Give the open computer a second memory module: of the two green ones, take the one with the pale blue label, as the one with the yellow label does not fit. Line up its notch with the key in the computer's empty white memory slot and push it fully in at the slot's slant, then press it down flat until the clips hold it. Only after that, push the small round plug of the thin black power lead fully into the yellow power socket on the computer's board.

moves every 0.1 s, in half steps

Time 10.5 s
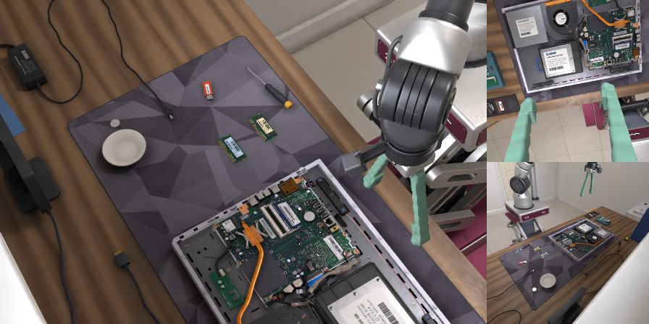C557 R532756390500600499447501585096e570665469

R503500504500500500478
R492506515
R477518536498500502500
R460530557
R450538570499500504500
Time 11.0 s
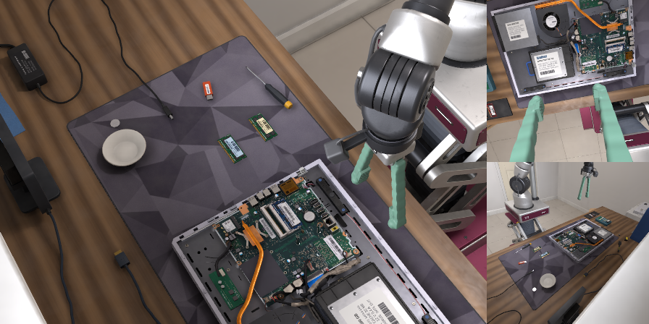C557 R527761397499600499447501585074e569663472

R445542575499500504500
R445544579499500504500
R443542580
R445542577499500504500
R445542575
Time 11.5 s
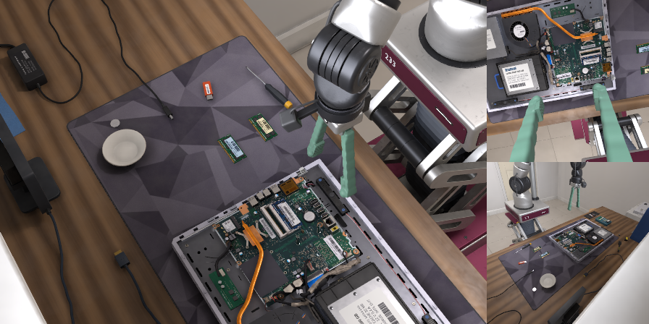C557 R511773418496600497447501585074e565661480

R445542577499500504500
R443544580499502504500
R443542578499502504500
R445542577499500504500
R445542577499500504500
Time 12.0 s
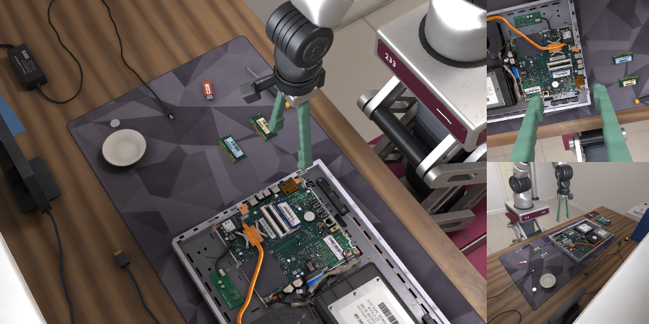C557 R494787441493600495447500585074e557662483

R445544577499500504500
R445544575499500504500
R445550575499500504500
R449556573499500504500
R452564568499500504500
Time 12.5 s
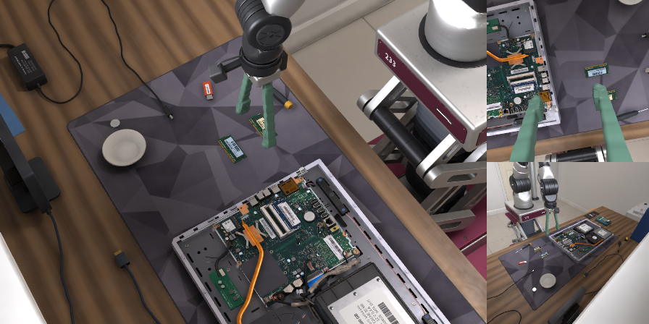C557 R478801461490599494447500585074e543666486

R455570562
R460576557
R464582552
R472574541498500502500
R481560531
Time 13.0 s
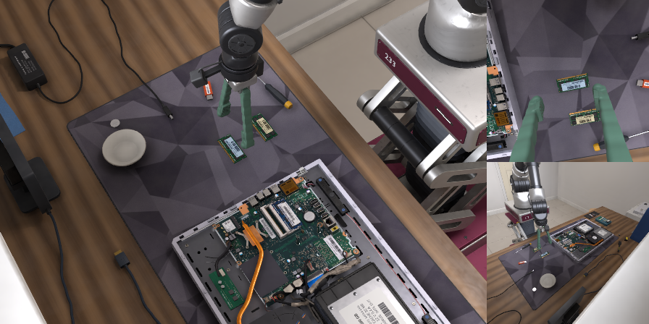C557 R469820473490599493447500585074e521678491

R491536520
R497514509
hold
hold
hold
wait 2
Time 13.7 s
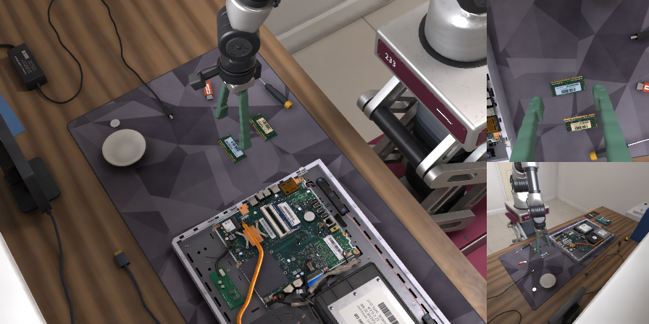C557 R467825475489599493447500585074e517681492

R505496503
hold
hold
hold
R500524500
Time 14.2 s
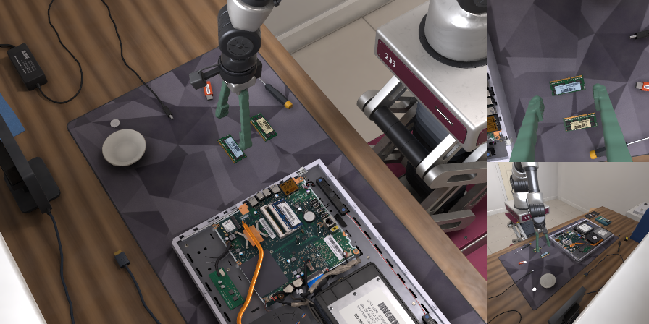C557 R467825476489599493447500585074e517681492

R498550498
R498558498
R500548500
R504532501
R502520502
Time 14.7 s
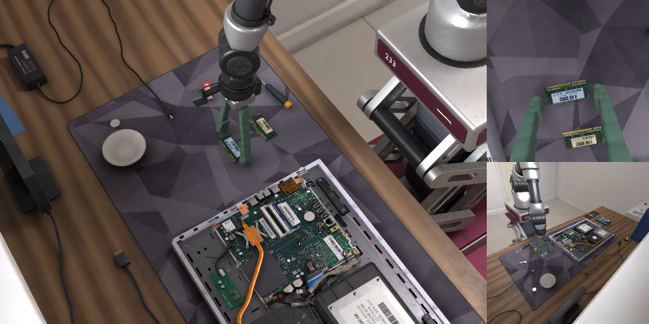C557 R467837475489599493447500585074e509690491

R502510502
hold
R502502502500500500490
R502502502500500500490
R502504502500502500490
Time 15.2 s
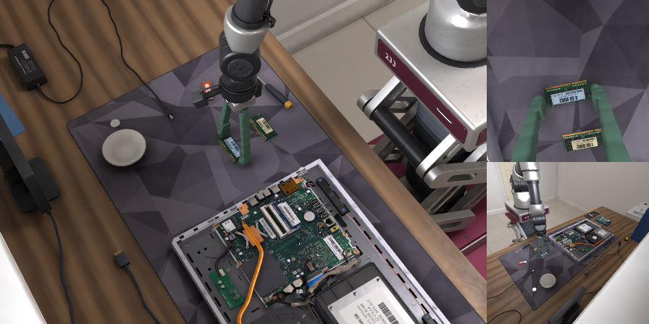C557 R467838475489599493447500585068e508691491

R502504502500502500492
hold
hold
R502502502
R502498502
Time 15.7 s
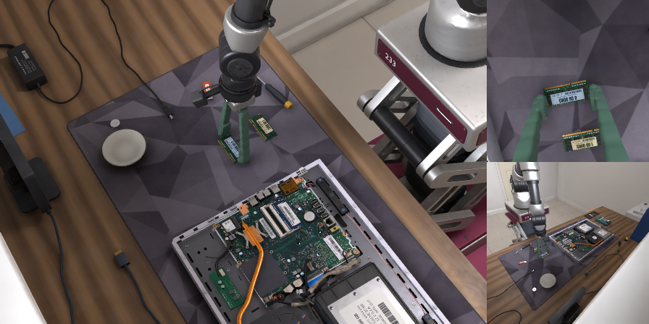C557 R466838475489599493448500585062e508691491

R502492502
R502488502
R504486501503498495500
R505486503512498484500
R505484503516500475500e500534421
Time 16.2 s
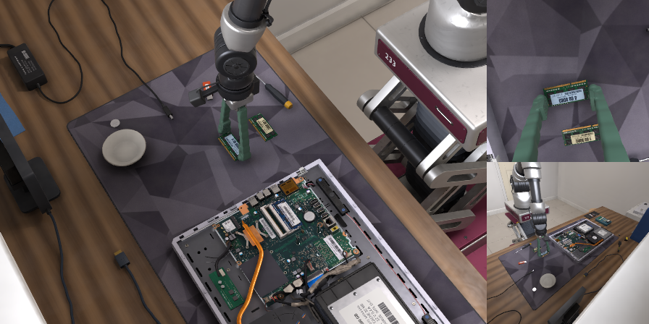C557 R467836475494600496447500585061e510690488

R505484503518502471500
R505486503515500477500
hold
hold
hold
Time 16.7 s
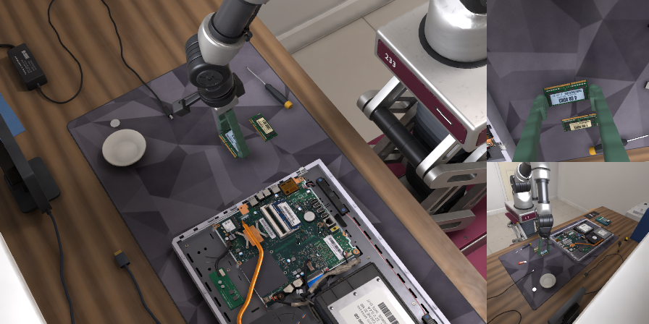C557 R467833476509599506447500585061e511693479

R502498502
R504486499500502498500
R505462495501502496500
R509444491503500495500
R516438483505500493500
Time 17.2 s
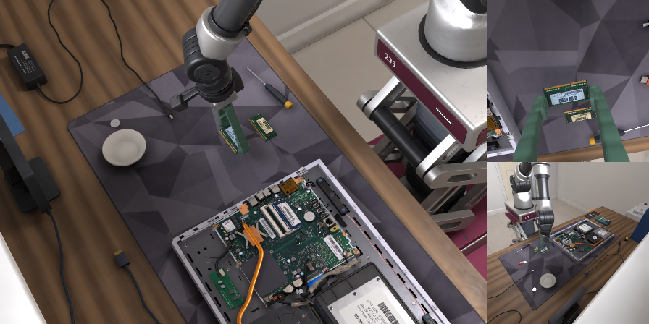C557 R468826474511599507448500585061e515689478

R526450470505500491500
R535470450505502493500
R543488439503502493500
R546496434503500493500
R546498434503500493500
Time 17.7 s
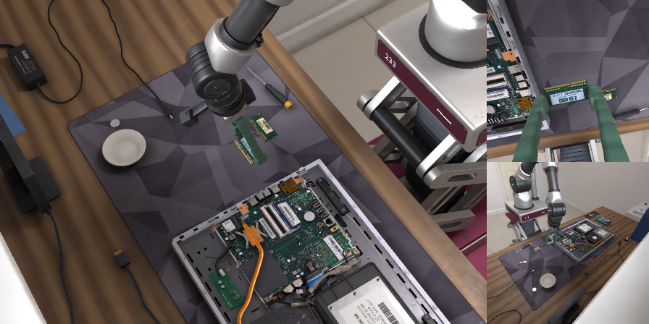C557 R477819461518598511448500586061e522686471

R548498432503502491500
R548498432503502491500
R546498434503500493500
R546500434503500493500
R545502434503502493500
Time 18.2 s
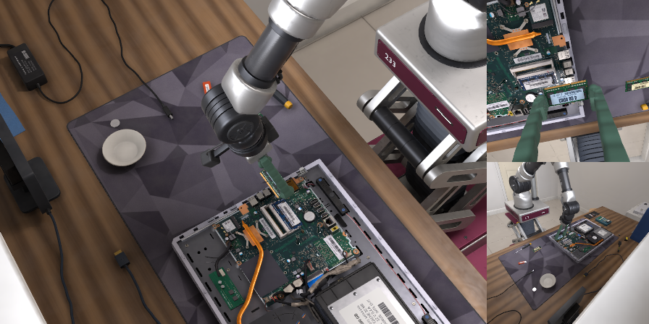C557 R490819442524596514449500586061e527689460

R534512444
R517526463501500496500
R503530479
R490526487
R491516493
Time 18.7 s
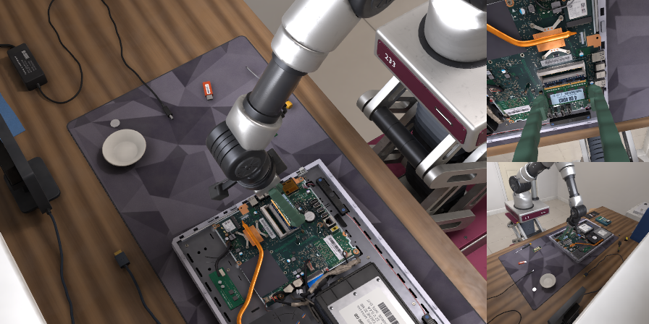C557 R493825432528595516449501586061e526696454

hold
R500500502
hold
hold
hold
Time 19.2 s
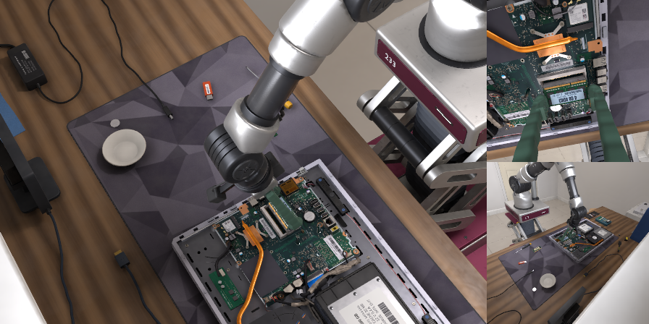C557 R492826432527595515449501586061e525697453

hold
hold
hold
hold
R502500498
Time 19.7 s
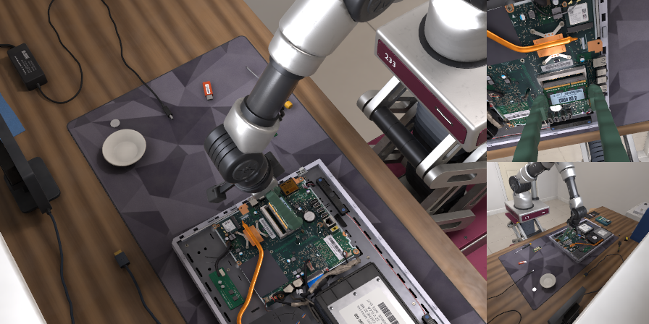C557 R492826432527595515449501586061e525697453

R499502496
R499502496
R498502498
R498502500
R498502500
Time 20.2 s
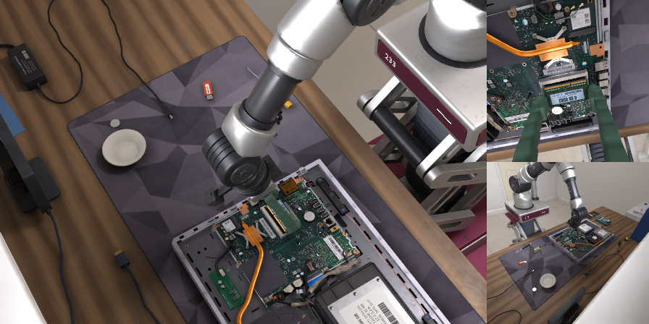C557 R491827431527595515449501586061e525698453

R498502498
R495502497
R495502497
R493502497
hold
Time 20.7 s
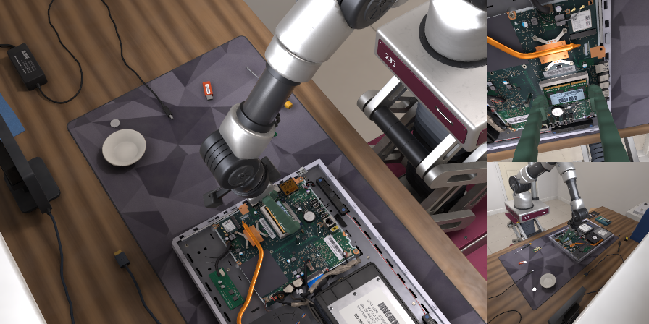C557 R490828430528595516449501586061e524699452

hold
R495500497
hold
hold
R498500498
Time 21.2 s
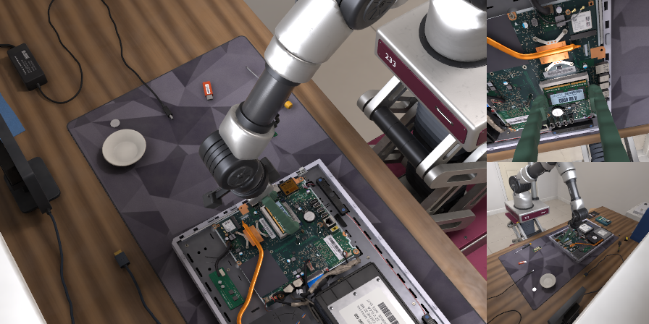C557 R490828430528595516449501586061e524699452

R500498500500500500512
R502498500
hold
hold
R505498503498500502500
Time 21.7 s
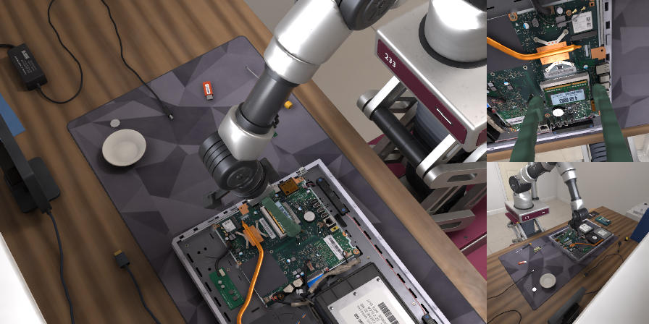C557 R490828430528595516449501586073e524699452

R511494508497500507500
R520486513498498510500
R524482514
R524486512498498502461
R518496509
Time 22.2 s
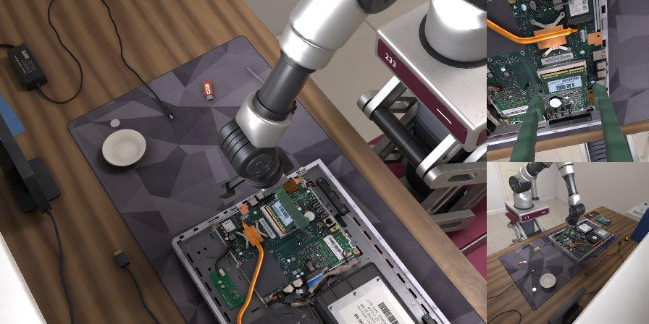C557 R494825432523596514448500586073e529693454

R511504506500500500500
R507506503
R505504503
hold
R502500502
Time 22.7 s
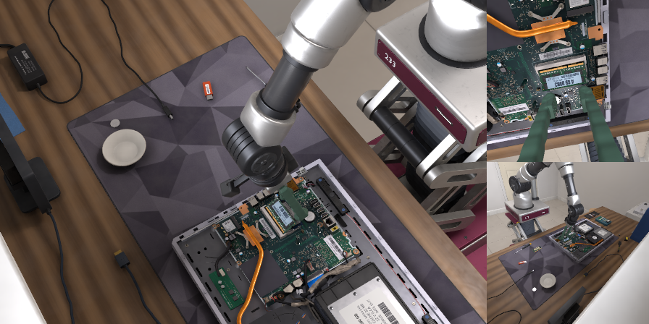C557 R496826434523596514448500585034e529693454

hold
hold
R500498500
R500500498
R498502498
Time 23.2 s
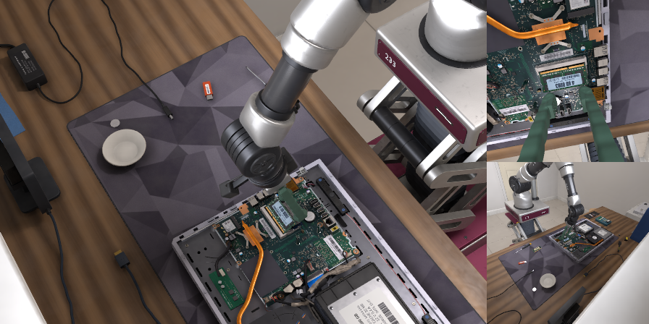C557 R496827433523596514448500585034e528693454

R498502498e484534478
R498504500e484534478
R498506500e481534485
R494506499500500502500e478534487
R489502496
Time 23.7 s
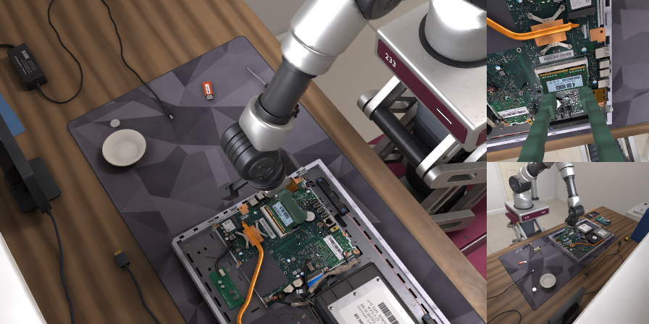C557 R496828433524596515448500586034e528695452

R485496492
R480494489
R480494489
R480500489
hold
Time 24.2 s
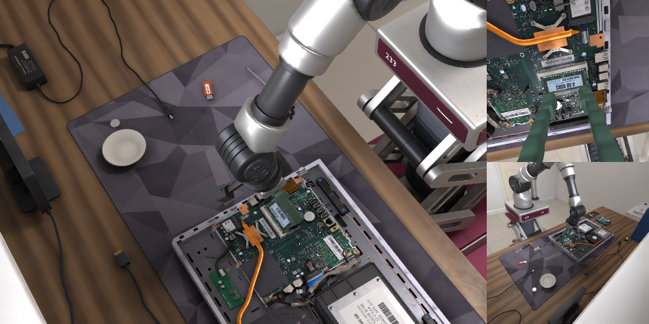C557 R494827432525596515448499586034e528695452

hold
hold
R496496499
R500490502
R498484500
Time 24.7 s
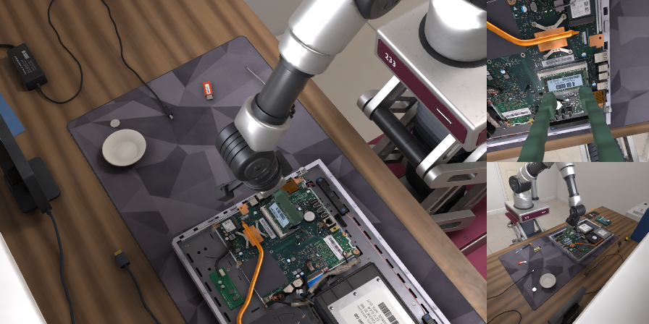C557 R494826432524596515448499586034e528694453

R489482496
R487494492
R489508494
R496512499
R502506502
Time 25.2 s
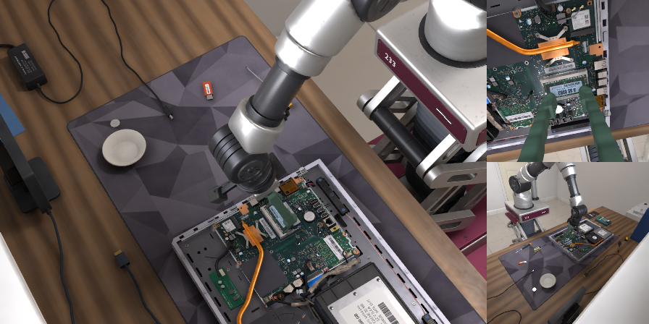C557 R491826430523596515448499586034e527696452

R507504503
R509504505
R509506505
R507506505
R505506505
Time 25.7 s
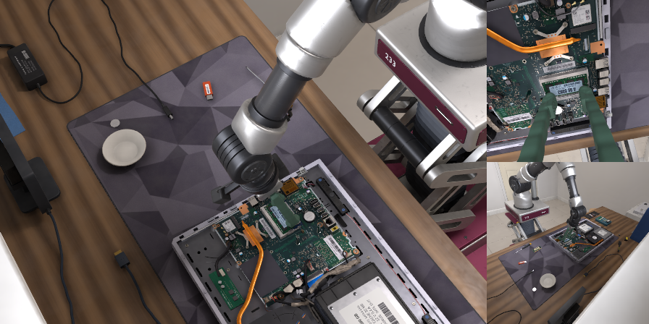C557 R492827431523596515448499586034e527696452

R505506503
R505506503
hold
R504498501
R504488501
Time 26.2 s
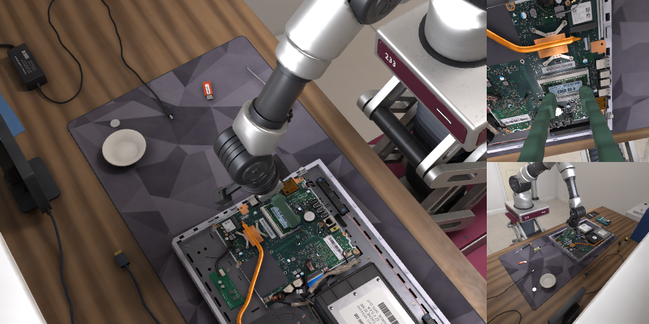C557 R493829431523596515448499586034e527696452

R507470503
R507458505
R507470505
R505488503
R502498502
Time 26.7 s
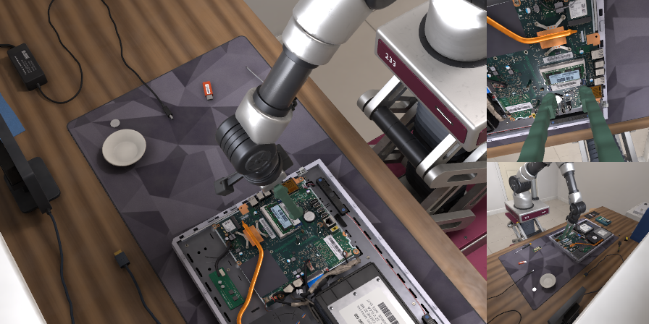C557 R494822432523596515448499585034e530692454

hold
R501496504500498500500
R490488514498490500500
R478478528494480501500
R466474542492472501500
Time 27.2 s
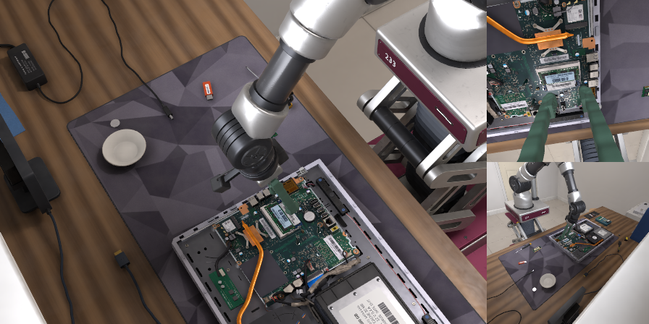C557 R492821434522596515444500583034e529690457

R457476549490464502500
R453484550490462502500
R452492554490464502500
R452496556490464502500
R450498556490462504500
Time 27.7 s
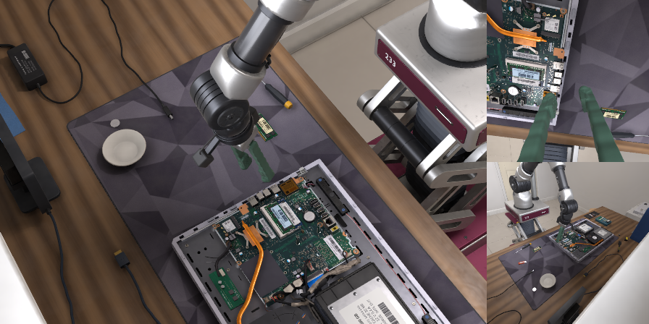C557 R478817449516598512418506557034e523686469

R450498556490462504500
R452498556490464502500
R450498556490464502500
R450500556490462504500
R450500554490464504500
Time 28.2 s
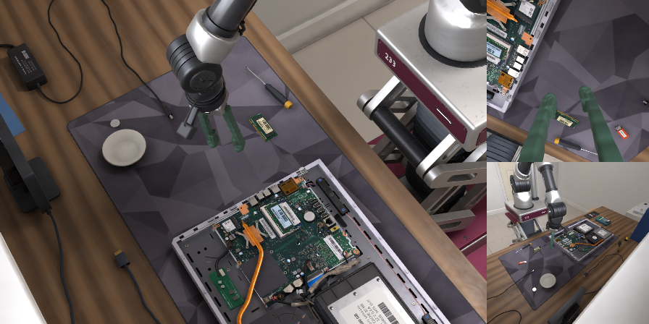C557 R464817464510599508403508524034e515686483

R450498554490464504500
R450498558490462502500e455534539
R452498556490462502500
R452500554490462504500
R450500554490464504500
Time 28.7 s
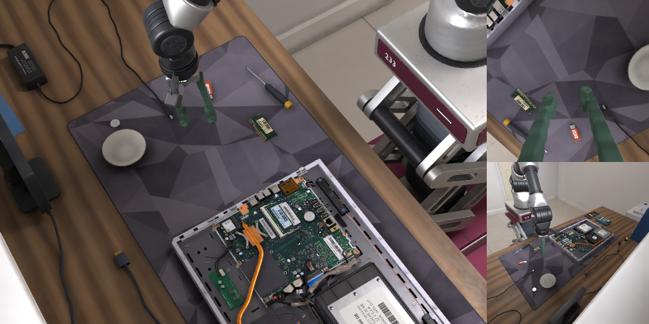C557 R451817477507600503401507492034e508689497

R450504558490464504500
R450510558488462502500
R448526559488462502500
R448540559490466504500
R457546549492472503500
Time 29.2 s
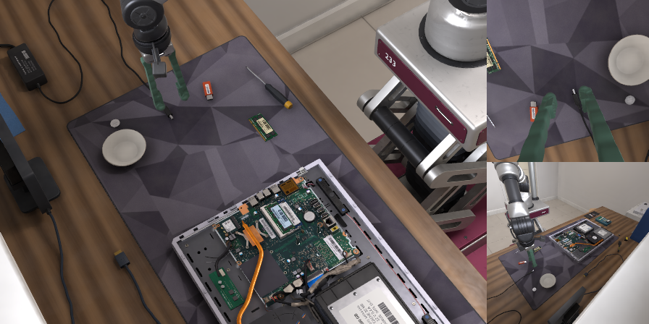C557 R435822494505600495411503455034e499699515

R469540535494480503500
R487522518496490503500
R497506509498496502500
hold
hold
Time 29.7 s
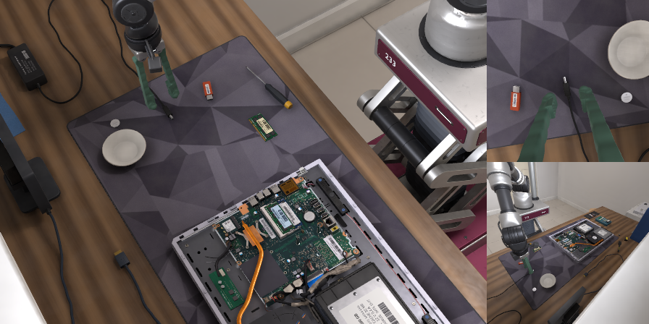C557 R430828499505600493416500446034e495705520

R503514504500502502500
R503532506500504502500
R505540505
R503534504
R504524501
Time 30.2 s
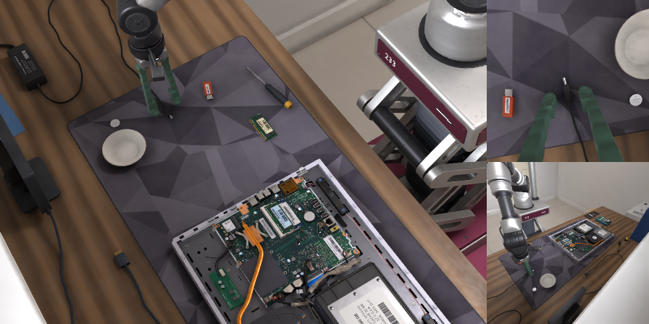C557 R431836500504600493415500448034e493710520

R502514502
R502506502
hold
hold
R502502502500500500490
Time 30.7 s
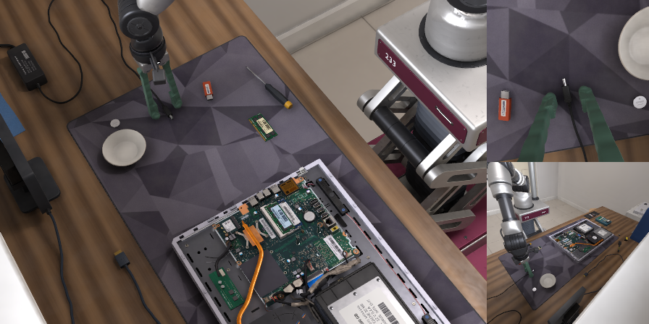C557 R431838500504600493415500448034e493711520

R502502502500500500490
R504502501500500500485
hold
hold
hold
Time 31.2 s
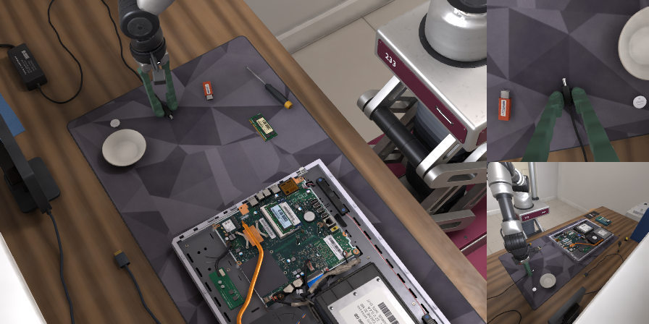C557 R431838500504600493415500448013e493711520

R502502502500500500493
R502502502500500498493
R504502501500500498495
R504502501500500500495
R504498501500500500495
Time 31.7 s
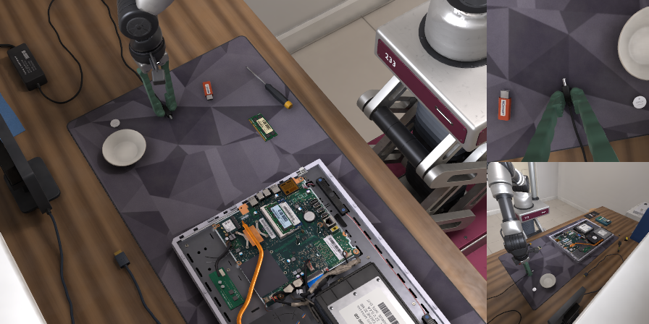C557 R430838500504600493415500448009e493711520

R504490501
R502482502
R502476500
R502480500
hold
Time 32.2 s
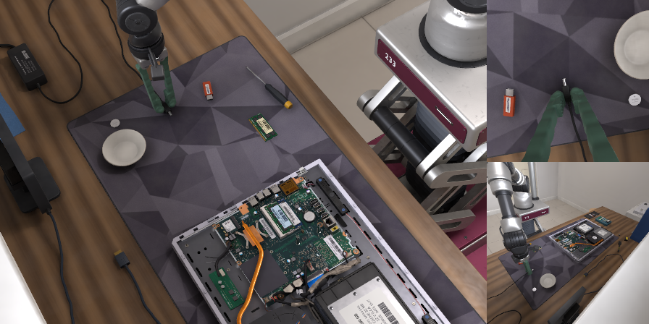C557 R431834500504600493415500448009e494708520

R502496502
hold
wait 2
Re484532498
Re483536509
R506490497501500504500
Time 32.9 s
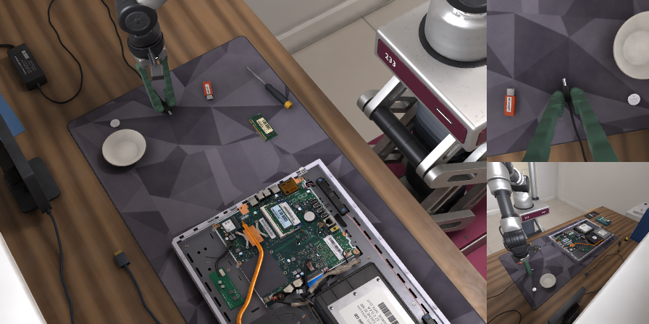C557 R431834500505600493415500448009e494709522

R511468482503496508500
R517444467508492515500
R525432452511490521500
R531432441514488522500
R534442432518486526500
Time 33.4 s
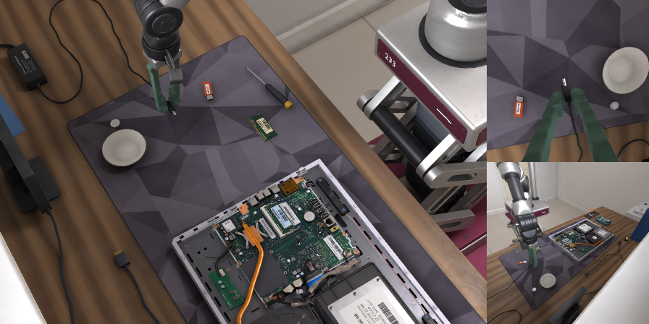C557 R435820490490599501419492441009e504692511

R537458425518484528500
R538476421518484528500
R540488421518484528500e540500366
R540494419519486529500e542512366
R540498419519486529500e548524363
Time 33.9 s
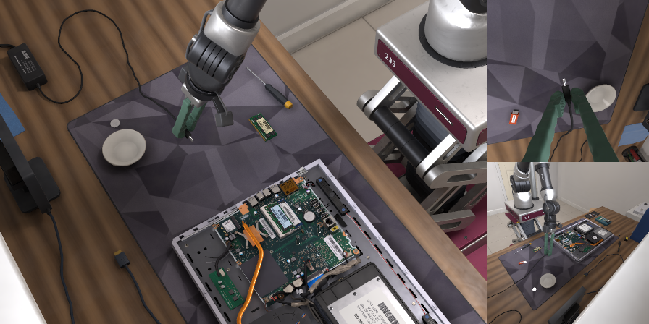C557 R445814468464592513432483429009e521682479

R542498419519484529500e554534366
R544498416521484529500e559542371
R542496419521484531500e564552377
R540496419519484531500e565558387
R543496423517484532500
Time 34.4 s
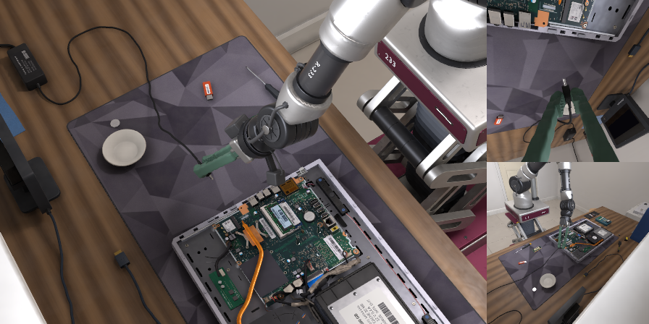C557 R456814445439576520448481416009e544688447

R547494426517484530500
R552494433517486530500
R560494440517486530500
R566492445517484530500
R574490456517484530500
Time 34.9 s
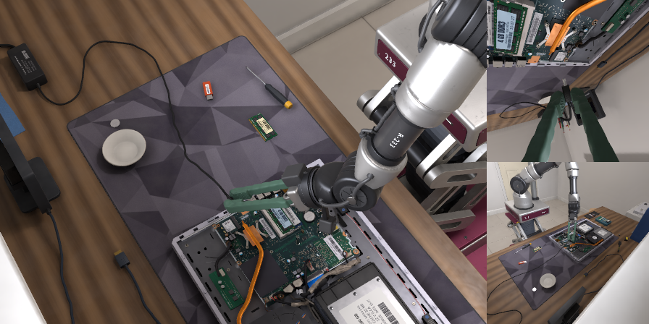C557 R470812427418554520466483407009e565699430

R584490467517484530500
R592488478519486529500
R598486491519486529500
R600486503516486528500
R602486506514488526500
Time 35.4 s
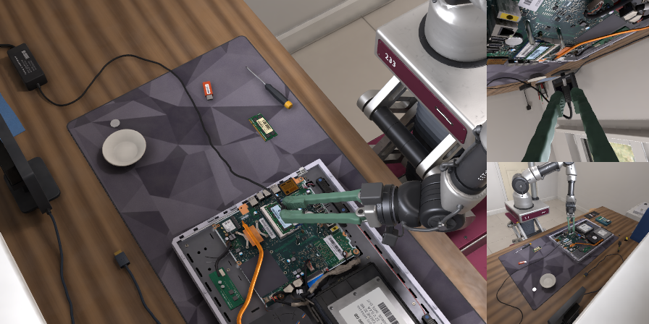C557 R495809421405527513484492402009e591710422

R598488505514490524500
R588498505514490524500e573562487
R566508506511490521500
R535518505508494513500
R510520502
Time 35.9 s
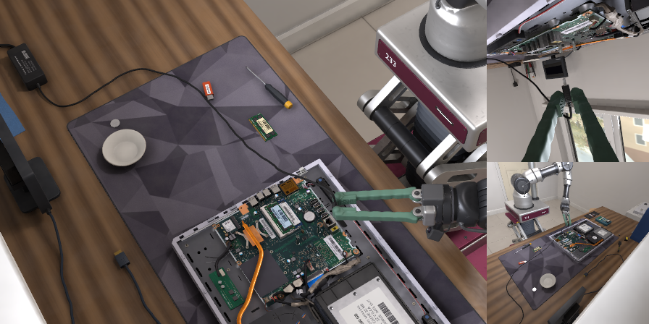C557 R515810422401508506494501400009e611723420

R500514500
hold
hold
hold
hold
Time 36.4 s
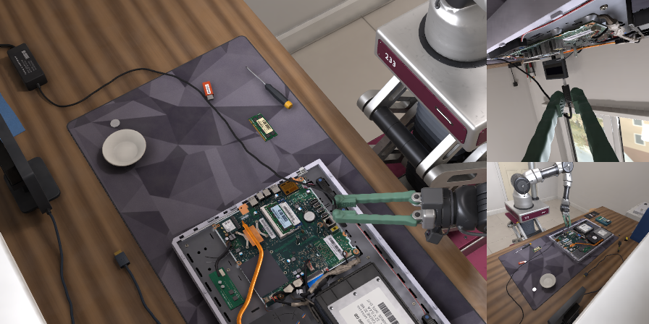C557 R515812422401508506494501400009e611725420

R504526499500498502500
R504552499498498502500
R504550499
R502530500
R502518502
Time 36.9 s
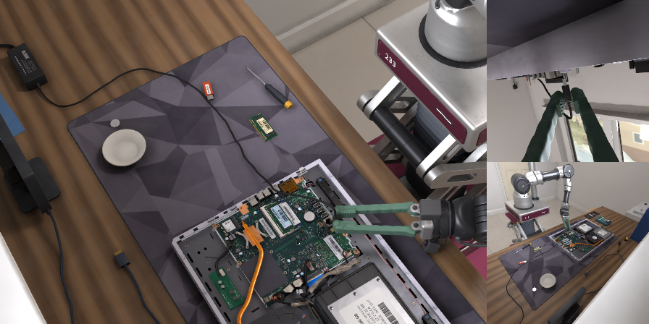C557 R515821422400506505495500400009e612736417

R502512502
R502506502
hold
hold
R502500502
R504496501
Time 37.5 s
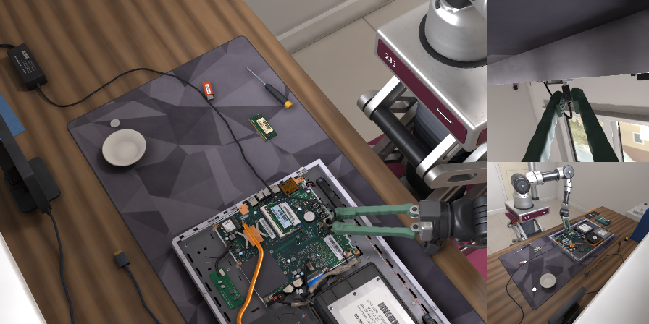C557 R515823422400507505495500400009e612737417

hold
hold
R502502500
R502506500
R502504502
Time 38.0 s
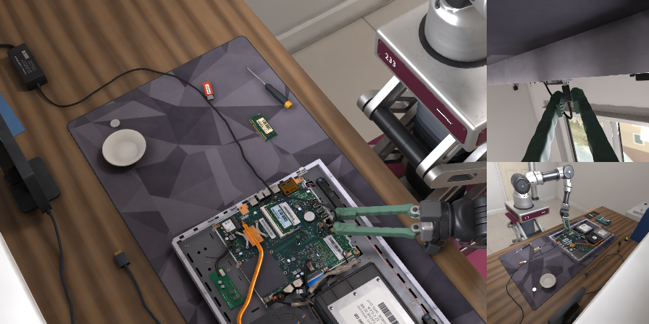C557 R515823422400507506494500400009e611737417

hold
hold
R500504500
R500510500
R500512500
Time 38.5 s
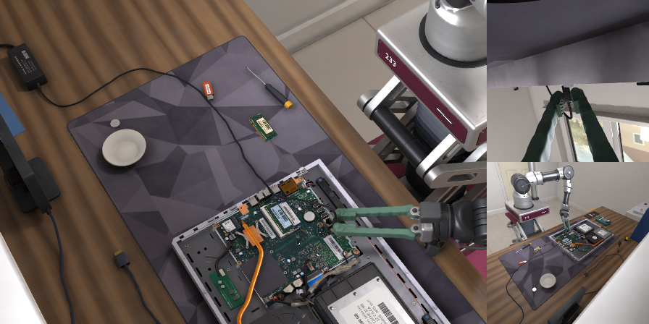C557 R515824422400507506494500400009e611738416

R500514500
R500516500
R500516500
hold
hold
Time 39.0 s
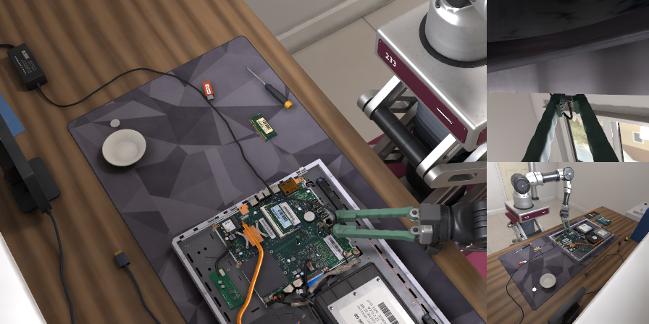C557 R515825422400506506494500400009e611740416

R502506500500500498500
R504502499500500500522
R504500499
hold
hold
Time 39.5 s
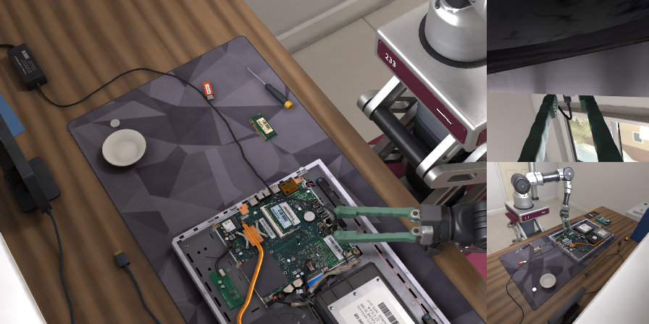C557 R516825421400506506494500400031e612740416

R504496501
R520490501
R536478500500500498528
R534460499498500490500
R524446500499500480500
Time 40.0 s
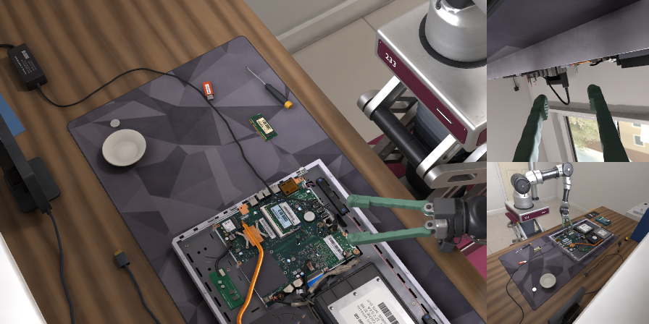C557 R521819421401511505495500400059e614732418

R514436502498500472500
R510432502497502470500
R508442501500502476500
R506458501500500484500
R504478499499500492500
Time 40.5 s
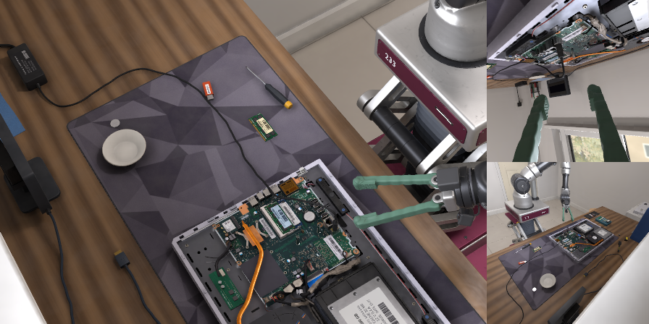C557 R523805421406532504495500400059e606701430

hold
R502498502
hold
R502498502500500500500
hold
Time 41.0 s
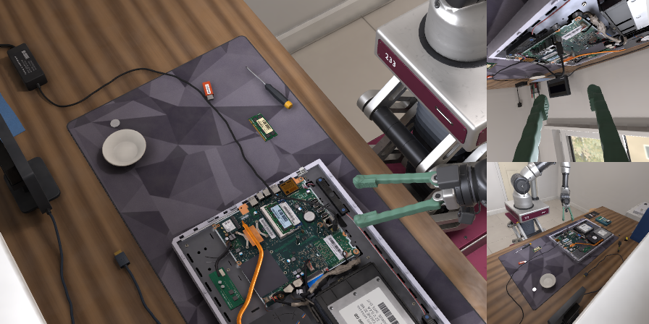C557 R523804421406533505495500400059e606699431

hold
hold
hold
hold
hold
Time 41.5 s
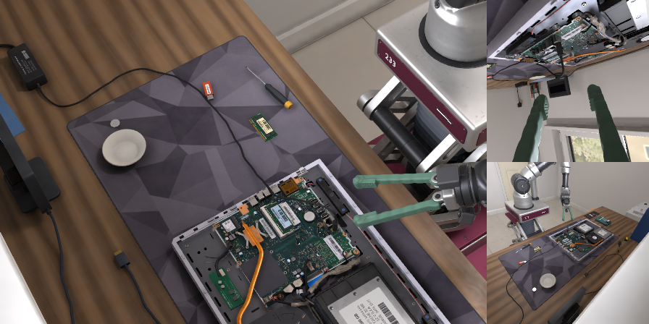C557 R523804421406533505495500400059e606699431

hold
hold
hold
hold
hold
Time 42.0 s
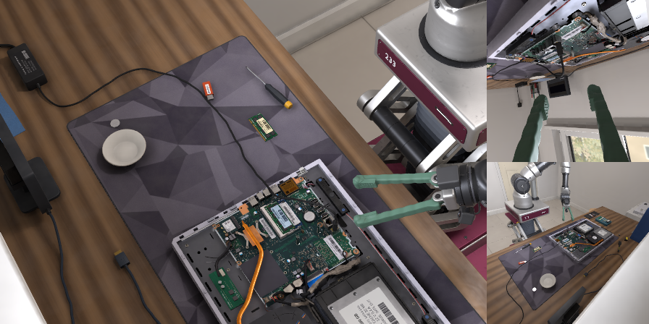C557 R523804421406533505495500400059e606699431

done
